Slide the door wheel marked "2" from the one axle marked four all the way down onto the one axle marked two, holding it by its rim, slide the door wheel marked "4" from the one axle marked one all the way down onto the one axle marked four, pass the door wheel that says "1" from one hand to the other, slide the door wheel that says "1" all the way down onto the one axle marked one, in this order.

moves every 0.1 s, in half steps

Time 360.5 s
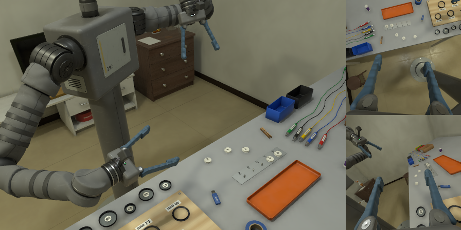C534 R485636414571507570564535431124e361642398 L522605512521590462405510472124e533585607

R500500500500500500496
R512502505499502502500
R529508512495504506489
R557516523491508511500
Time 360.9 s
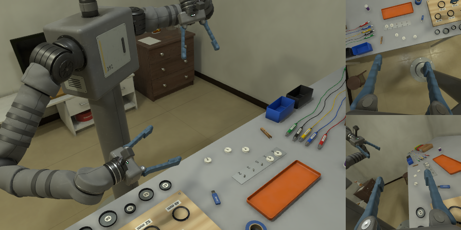C534 R488637415572509569562535430115e361642397 L522605512521590462405510472124e533585607

R581524533486512517483
R603528538483516520500
R615532543482518522492
R622534545480520525500e601492460
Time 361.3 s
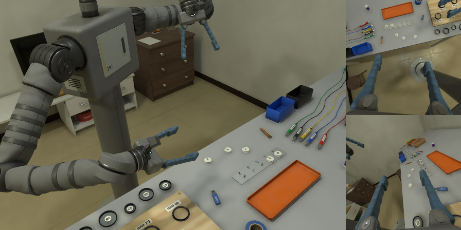C534 R505642422575524561552535422097e372640391 L522605512521590462405511472124e533584607

R624536547480520525492e616498468
R625534549478520525500e630506480
R625534549478520523491
R624532547478522523500
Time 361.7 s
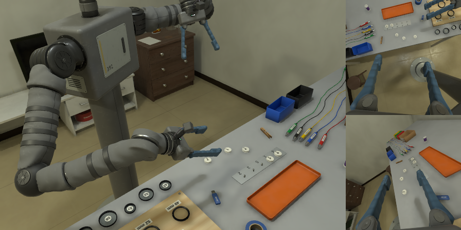C534 R526648430577542549538532413080e393641387 L522605512521590462405511472124e533584606

R626532546478522525492
R626532546478522525500
R627534548478522525492
R625534549478522525500
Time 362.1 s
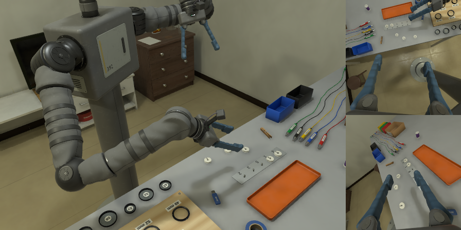C534 R548654438574558534523526406064e420642391 L522605512521590462405511472124e533584606

R625534549478520525490
R625534549478520525500e662452563
R623536549477520528489e662424561
R620538548475522528500e661396565
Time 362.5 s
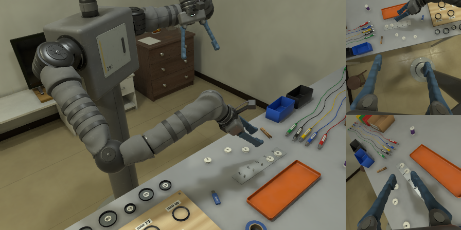C534 R569660446567572519510517402044e448635401 L522605512521590462405511472124e533584606

R616540545474524531495e659378580
R609542543475524528500e647378601
R604546540478520523500e628390623
R589556532484514515500e598422625
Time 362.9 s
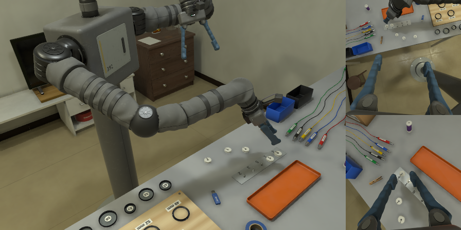C534 R588668454555583501496504400039e473616416 L522605512521590462405511472124e533584606

R569570523490510509500e566460616
R543574512
R521568506
R506550505498502501500
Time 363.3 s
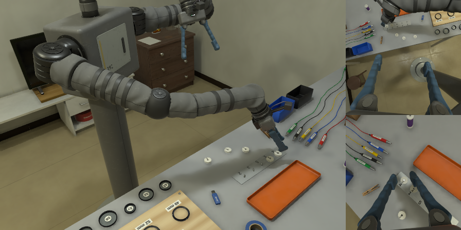C534 R595680456553585496492501400039e482612433 L522605512521590462405511472124e533584606

R501528502
hold
hold
hold
R500504500
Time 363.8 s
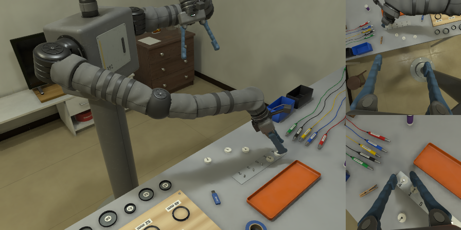C534 R595682456553585496492500400039e482613435 L522605512521590462405510472124e533585607

R502518501
R502532501
R503542503
R502538501
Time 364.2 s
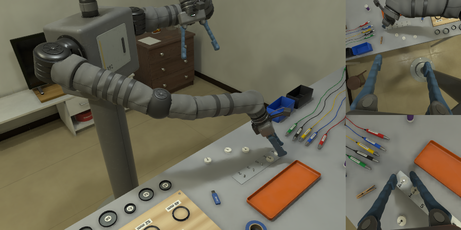C534 R596686456553585496492500400039e482615438 L522605512521590462405510472124e533585607

R500526500
hold
hold
R500504500500500500479
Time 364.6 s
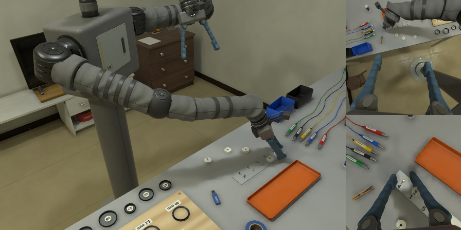C534 R596689456553585496492500400039e482616440 L522605512521590462405510472124e533585607

hold
hold
hold
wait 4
R500492500
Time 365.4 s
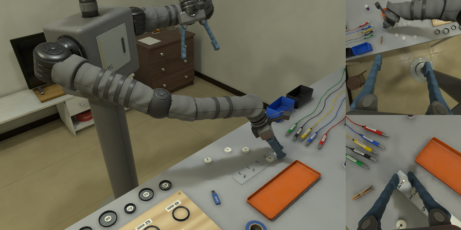C534 R596689456553585496492500400027e482616440 L522605512521590462405510472124e533585607

R500480500
R500462500
R495452497
R474454483e486476425
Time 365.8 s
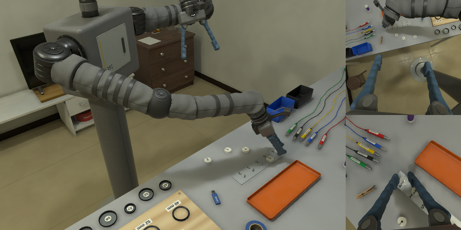C534 R596685456553585496492500400027e482614437 L522605512521590462405510472124e533585607

R447464463e471478388
R417482445501498502500
R397494434
R390500430
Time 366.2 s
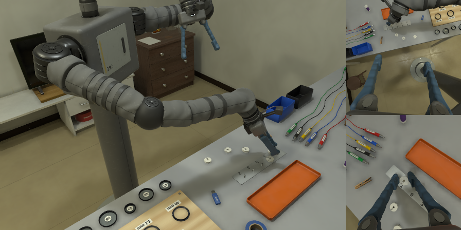C534 R585680449554584495492499400027e475611416 L522605512521590462405510472124e533585607

R387502429502498501500
R387502429
R387502429501498502500
R395502433
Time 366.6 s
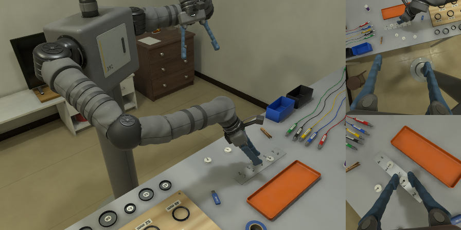C534 R565680437554584496493500400027e460612396 L522605512521590462405510472124e533585607

R408506442
R435518457
R461528474
R485526490
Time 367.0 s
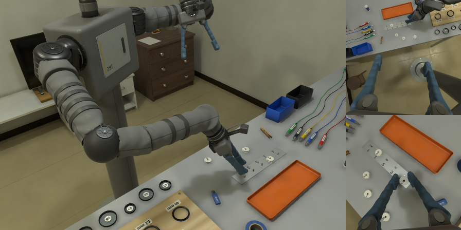C534 R552682429553585496494500400027e448612387 L522605512521590462405510472124e533585607

R495514497
hold
hold
hold
R516502497
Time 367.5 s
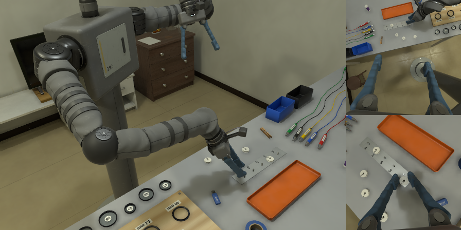C534 R552684428553585496494500400027e448613387 L522605512521590462405510472124e533585607

R532506497
R535510498
R525514499
R512514499
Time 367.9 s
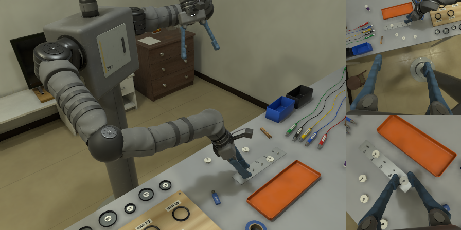C534 R557685428553585496494500400027e451614389 L522605512521590462405511472124e533584607

R506514500
R502510501
R500510500
hold
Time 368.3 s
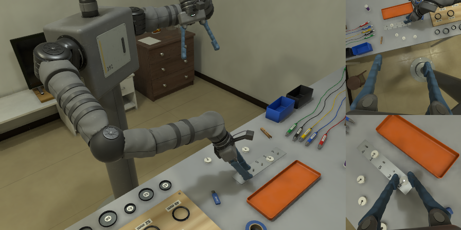C534 R557687428553585496494500400027e451615390 L522605512521590462405510472124e533585607

hold
hold
hold
R500504500
R500506500
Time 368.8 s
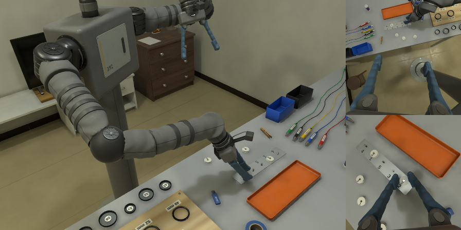C534 R557688428553585496494500400027e451615390 L522605512521590462405510472124e533585607

R500510500
R500510500
hold
hold
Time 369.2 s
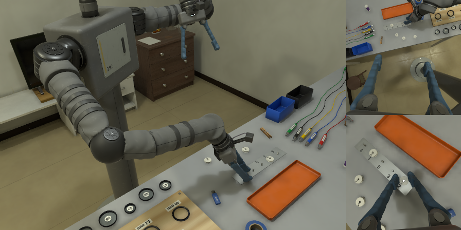C534 R557689428553585496494500400027e451616391 L522605512521590462405510472124e533585607

hold
R500500500
R500498500500500500510
R500498500500500500508
hold
hold
R500500500
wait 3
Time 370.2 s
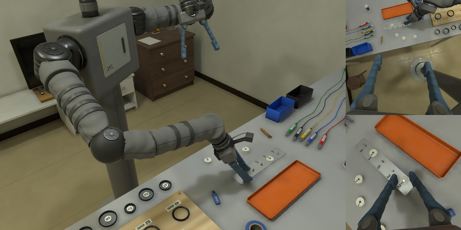C534 R557689428553585496494500400035e451616391 L522605512521590462405510472124e533585607

R500480500
R502460501
R519442513
R538440529500498500503
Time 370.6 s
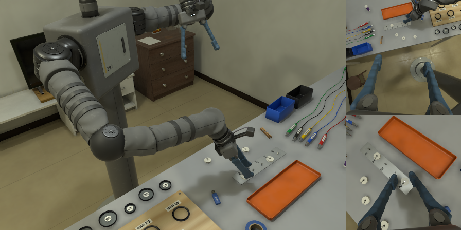C534 R559683429553585496494500400035e452613390 L522605512521590462405510472124e533585607

R565456550
R583474563
R594492572
R599496573500498500500
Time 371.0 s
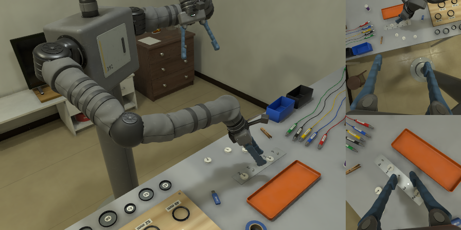C534 R573678439553585497495500400038e464611400 L522605512521590462405511472124e533584607

R591502569
R580508560
R554520542
R532528524
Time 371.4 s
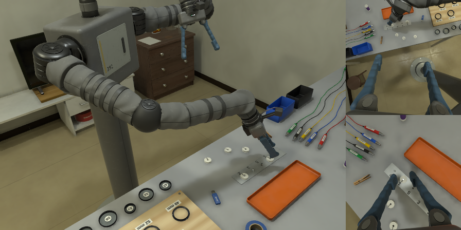C534 R585680449552585498496500400038e475611416 L522605512521590462405511472124e533584607

R511524509
hold
hold
hold
hold
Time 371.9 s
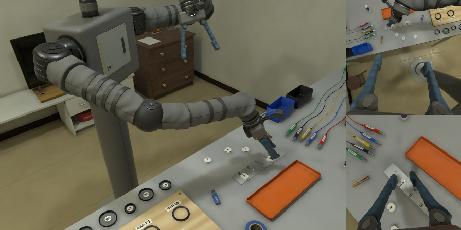C534 R586682450553585498496500400038e476613419 L522605512521590462405510472124e533585607

R499516498
R499532498
R500542500
R501538502
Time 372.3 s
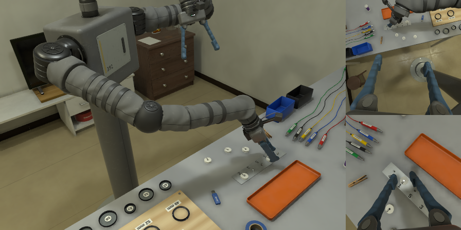C534 R586686449553585498495500400038e476615420 L522605512521590462405510472124e533585607

R499526502
hold
hold
R499504498500500500480
hold
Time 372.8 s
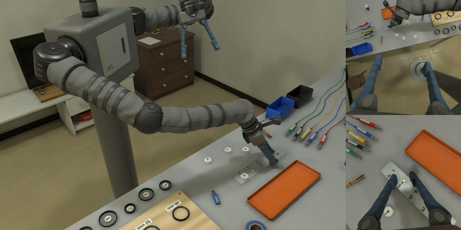C534 R586689450553585498496500400038e475617421 L522605512521590462405510472124e533585607

hold
hold
hold
hold
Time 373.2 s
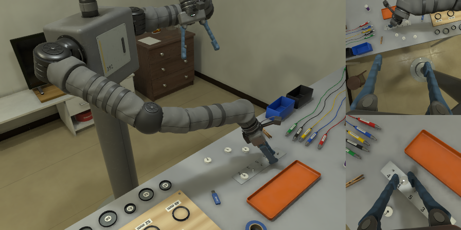C534 R586689449553585498496500400027e475617421 L522605512521590462405510472124e533585607

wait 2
R500494500
R500484500
R501470502
R502464506
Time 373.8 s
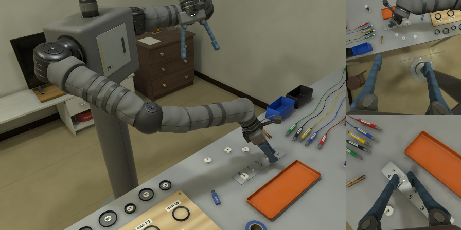C534 R586687449553585498496500400027e475616420 L522605512521590462405510472124e533585607

R510470520500502500500
R519480536500504500500
R523494543500506500500
R521502536
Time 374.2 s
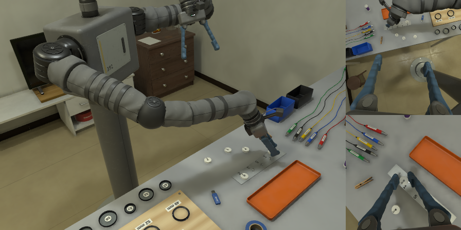C534 R589683454553585497494500400027e478613424 L522605512521590462405510472124e533585607

R512504519
R505502509
hold
hold
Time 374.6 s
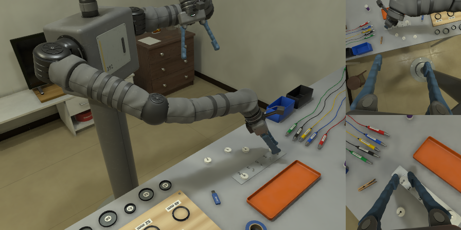C534 R590684457553585496493500400027e480613428 L522605512521590462405511472124e533585607

R518504499
R533508499
R535512498
R525514499
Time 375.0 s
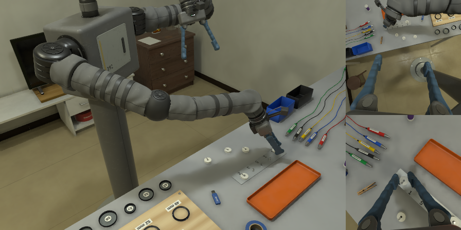C534 R594685457553585496493500400027e482613434 L522605512521590462405510472124e533584607

R512514499
R506512498
R502510499
R499510498
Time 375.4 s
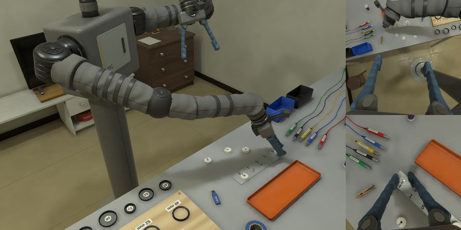C534 R596687456553585496493500400027e482614438 L522605512521590462405511472124e533585607

R500508500
hold
hold
hold
R500502500
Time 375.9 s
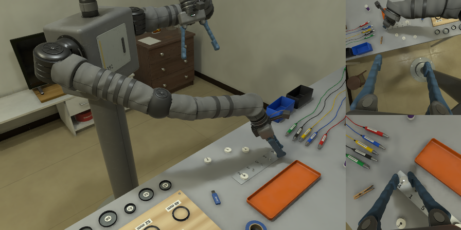C534 R596688456553585496493500400027e482614438 L522605512521590462405510472124e533585607

R500506500
R500510500
R500510500
hold
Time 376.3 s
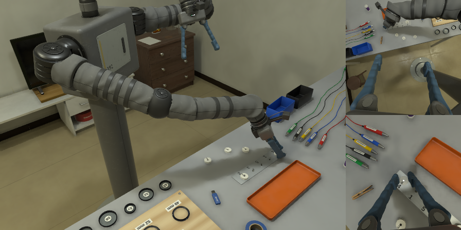C534 R596689456553585496493500400027e482615439 L522605512521590462405510472124e533585607

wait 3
R500500500
R500498500500502500510
R500498500500502500508
hold
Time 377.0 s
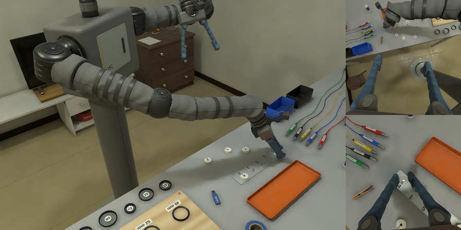C534 R596689456553585496492500400027e482615439 L522605512521590462405510472124e533585607

hold
hold
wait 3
R500478500 L505516490496500499495
R495454497500498500504 L512534478491500498486
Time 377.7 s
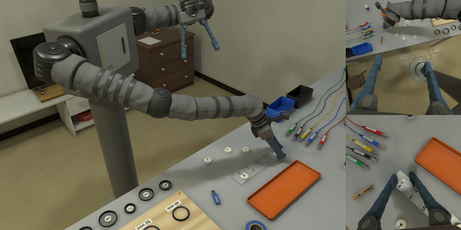C534 R596689456553585496492500400035e482615439 L522606511521590462405510472124e533585607

R476430490 L520558461485502498500
R450426479500494500511 L526574446479502498476
R418436468499492498500 L531588437474502497500
R392450461499488498516 L534598432472502496466
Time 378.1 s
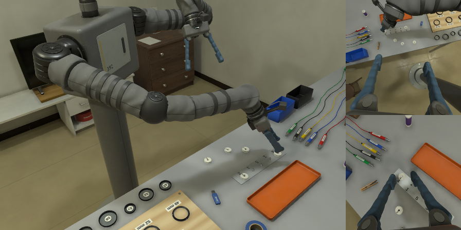C534 R589677454554584496494499400046e478610422 L526617503521585452404508472124e531596608

R377462457499488498500 L535602429471502494500
R372466456500488500507 L535604429471502494460
R372468454500488500500 L535604429469500495460
R372468454500486500505 L537604429469500495473
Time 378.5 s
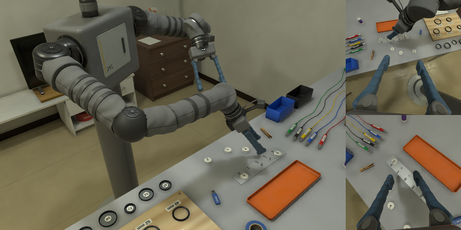C534 R568670446556583499501498400060e464607398 L532635491523576438404506472079e526613610

R379468457499488498500 L535604429469502495500
R388470460500488500503 L535604427469502495487
R407476467500490500500 L535604429467502495500
R430480475 L535604429465502494487
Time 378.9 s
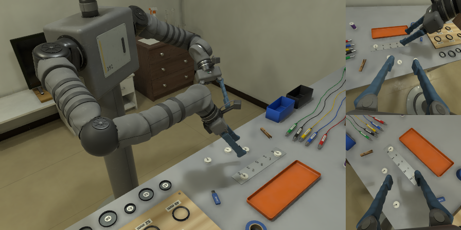C534 R548665439557582503508498400068e448604384 L538652479523563426404503473055e518630608

R458488485500496500500 L536604433463502494500
L535602435465500494500
L531600443476500497500
L524594453
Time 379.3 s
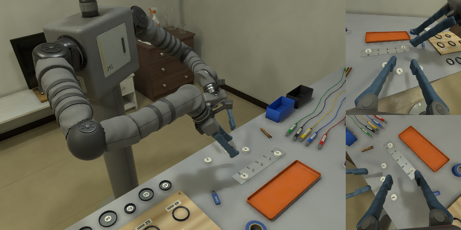C534 R543663438558582504510498401068e443603380 L544670467523547415404500474043e509644604

L516578470
L509562487
L503538497
hold
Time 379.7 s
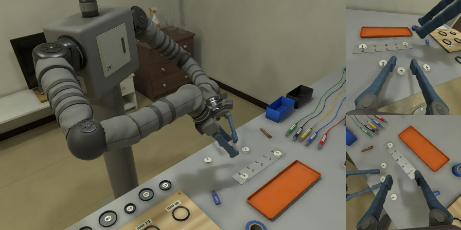C534 R543663438557582504510498400068e443603380 L546681464523546414404500474043e506649600

hold
L500500500
hold
L500502500
L502516499
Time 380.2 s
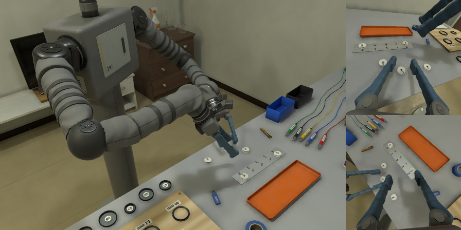C534 R543663438557582504510498401068e443603380 L546682464524546414404500473043e506649599

L502532499
L500540500
L501538502
L501524502
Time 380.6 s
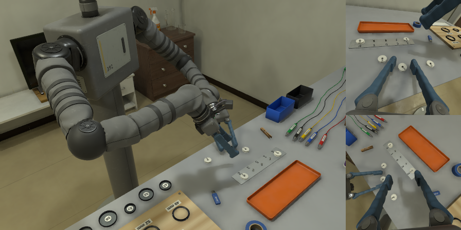C534 R543663438557582504510498401068e443603380 L546688464524546414404500473043e505650599

L500512500
hold
L500500500500500500475
L500500500
hold
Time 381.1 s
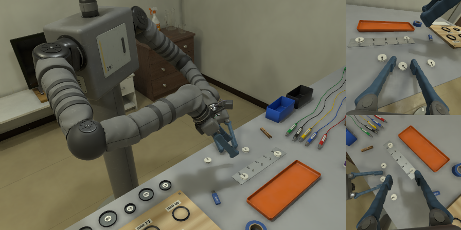C534 R543663438557582504510498401068e443603380 L546689464524545414404500473043e504651599

hold
hold
hold
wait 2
L500482500
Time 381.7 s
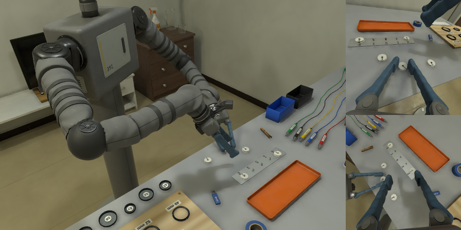C534 R543663438557582504510498401068e443603380 L546689464524545414404500473026e504651599

L499462498499500498500
L502442491501502496500e517484501
L499438484502504491500e525482495
L501448475503512482500e531478487
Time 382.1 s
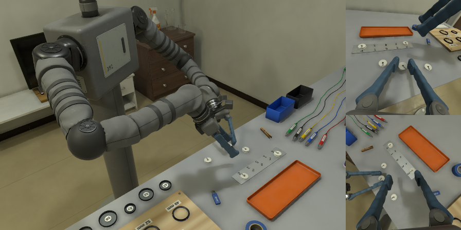C534 R543663438557582504510498400068e443603380 L546681462524545414403502474026e506649599

L497464470505516474500e532480482
L497478463505522469500e532480476
R499500504 L499484461505522467500e531482472
R498496521 L499486461505520469500e529484473
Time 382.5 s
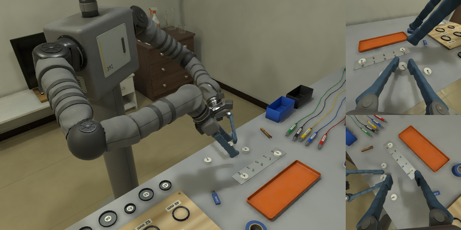C534 R543663438557582504510498400068e443603380 L546676457522544413403519485026e512646595

R494494543 L498488465505516474500e526484474
R495496566 L498490473504512478500
R496502578 L499494482502510485500
R503516566
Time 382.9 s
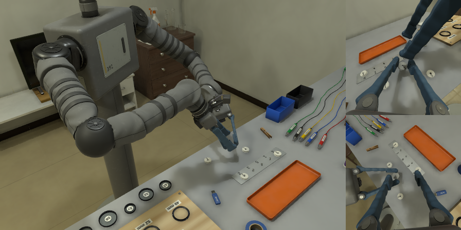C534 R542663447557582504510498400068e448603384 L545674452521543412406533494026e515643591

R507526544
R506526519 L499500498
hold
hold
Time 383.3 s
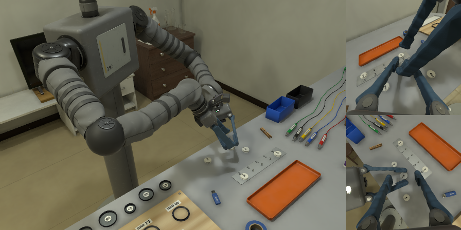C534 R543666453557582504510498401068e452606387 L545674451520542412406534495026e516643590

R500500500
hold
R502502499
R508516500
R515532500
R517542501
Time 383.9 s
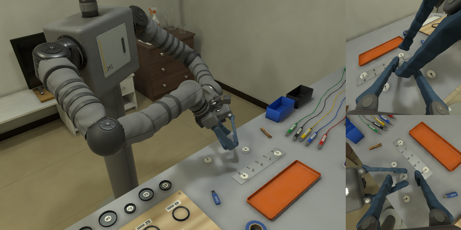C534 R544669453557582504510498400068e452607388 L545674451520542412406534495026e516643590

R515542502e505518511
R513534502
R511528501
R506518500
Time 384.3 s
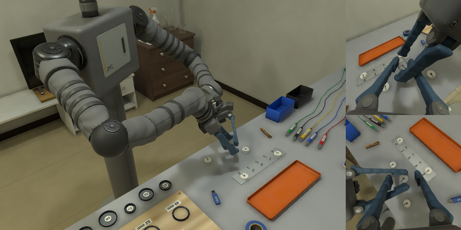C534 R547675453557582504510498401068e453610390 L545674451520542412406534495026e516643590

hold
hold
R500500500500500500460
R500500500500500500460
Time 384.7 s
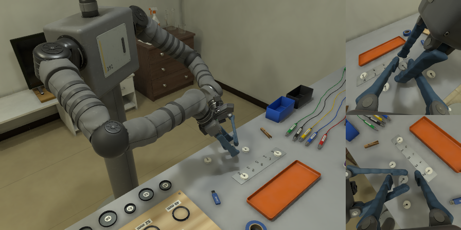C534 R547676453557582504510498400068e453611390 L545674451520542412406534495026e516643590

R500500500500500500460
R500500500500500500460
R500500500500500500477
hold
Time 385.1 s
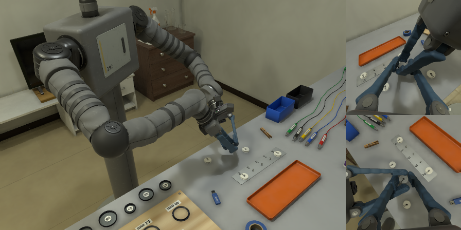C534 R547676453557582504510498400028e453611390 L545674451520542412406534495026e516643590

hold
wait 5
L500500500500500500536
hold
hold
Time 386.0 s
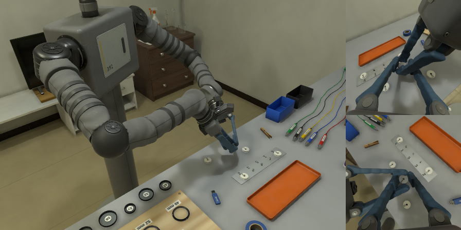C534 R547676453557582504510498401027e453611390 L545674451520542412406534495026e516643590

hold
hold
hold
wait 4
L496490520
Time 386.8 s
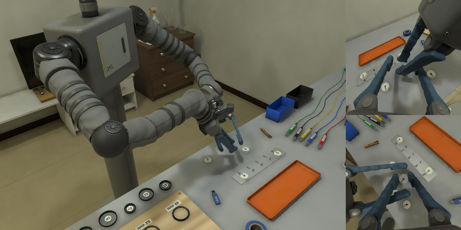C534 R547676453557582504510498400027e453611390 L545674451520542412406534495062e516643590

R501498498 L492480542
R505490482 L488468572
R517486466501500504500 L487462591
R551494466500500515500 L493460611
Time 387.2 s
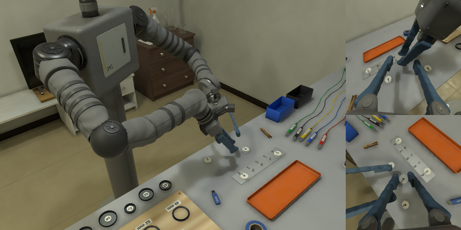C534 R548675450557582504510498400027e453610389 L544670461520542412406534495062e515639601

R586510481500500527500 L500462619
R610520499498500534500 L506468611
R616522505496502537500 L506472598
R604522507497502532500 L504478576
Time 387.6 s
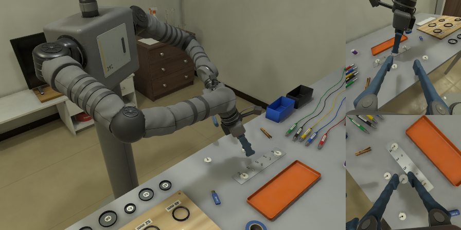C534 R564678448541591504510499401027e467606402 L544664480520542412406534495062e512628618

R592522506498502528500 L503484560e494442550
R574524505498502521500 L501490539
R553530503498502515500 L500494523
R532534503 L501496510
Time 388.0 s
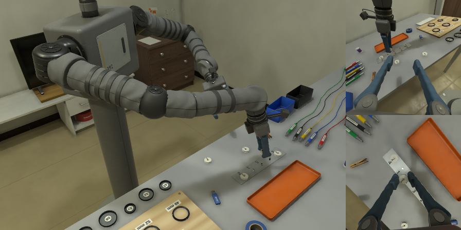C534 R578682449527596503509501400027e481604426 L545662488520542412406534495062e511620626

R513526500
R504514499
hold
hold
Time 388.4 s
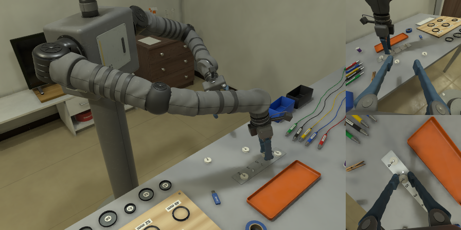C534 R580685449526597502509500400027e483606431 L545661489520542412406534495062e511619626

hold
R517504501
R530508502
R530512504
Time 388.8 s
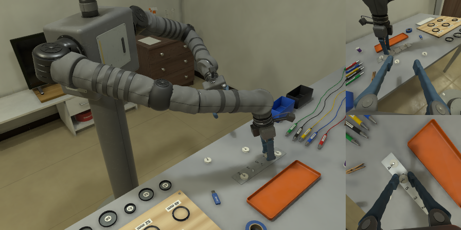C534 R583686449525597503509501400027e484606436 L545661489520542412406534495062e511620626

R520514503
R510514499
R504512501
R502510501
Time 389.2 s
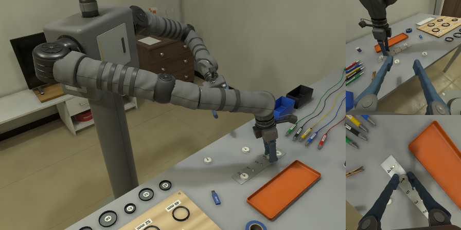C534 R585688449526597503509500400027e486606447 L545661489520542412406534495062e511620626

R500510500
hold
hold
hold
hold
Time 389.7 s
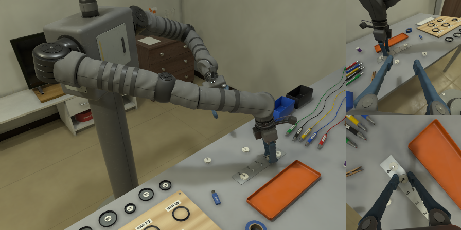C534 R585689449526597502509500400027e487606449 L545661489520542412406534495062e511619626

R500502500e503498524
R500506500e504498534
R498508501e501502516
R498508501e498506486
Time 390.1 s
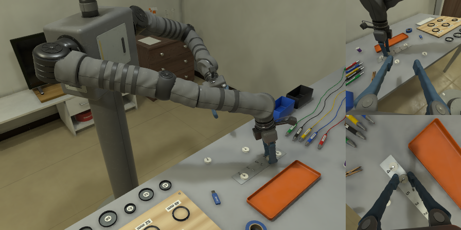C534 R585690449526597502509500400027e487606452 L545661489520542412406534495062e511619626

R498506501e497506476
hold
hold
hold
R500500500
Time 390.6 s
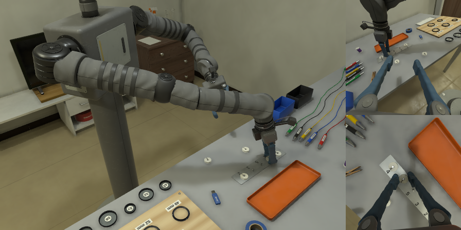C534 R585690449526597502509500400027e486607449 L545661489520542412406534495062e511619626

R500498500500500500510e502496520
R500498500500500500508e502496520
Re502498514
hold
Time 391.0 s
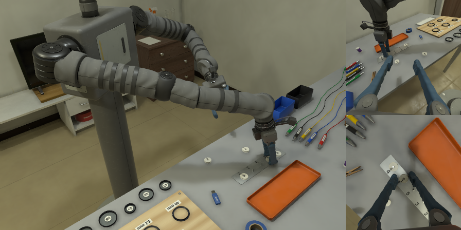C534 R585690450526597502509500400036e487607452 L545661489520542412406534495062e511619626

hold
hold
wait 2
R502476499e497494455
R500456500500500500510e495484418
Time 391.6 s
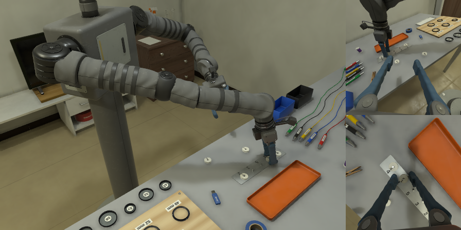C534 R585689450526597502509500400035e487606451 L545661489520542412406534495062e511620626

R493442498501500496500e483482374
R481448499502500491500e472482364
R473454502502498487500
R471456500502500487500
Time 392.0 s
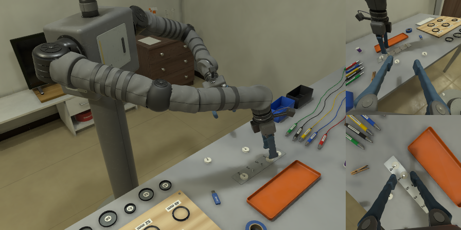C534 R583680449530595502509499400045e483603429 L545661489520542412406534495062e511619626

R463452503503500482511
R451440502503500476500
R444436502504498472505
R449444505505498474500
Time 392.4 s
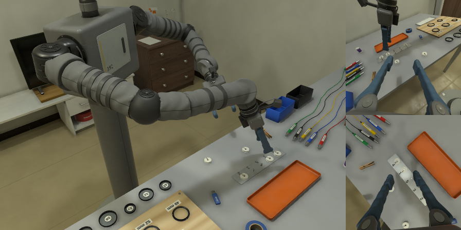C534 R575671450543590503509499400060e474600409 L545661489520542412406534495062e511619626

R464464504505498482500
R482482503
hold
hold
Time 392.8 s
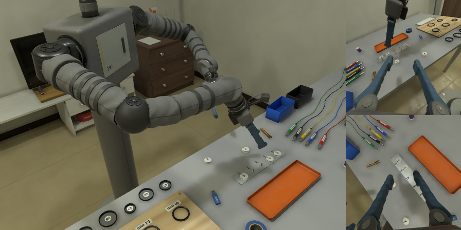C534 R571666450550586505509500400060e468600402 L545661489520542412406534495062e511619626

hold
hold
hold
hold
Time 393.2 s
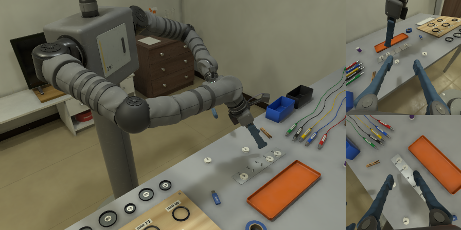C534 R571666450550587505509500400060e468600402 L545661489520542412406534495062e511620626

hold
hold
hold
hold
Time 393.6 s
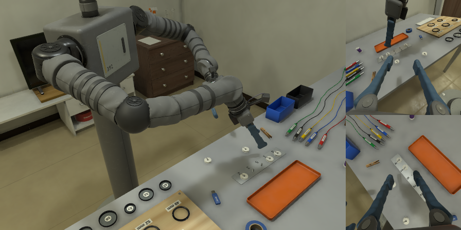C534 R571666450550587505510500400060e468600402 L545661489520542412406534495062e511620626

done
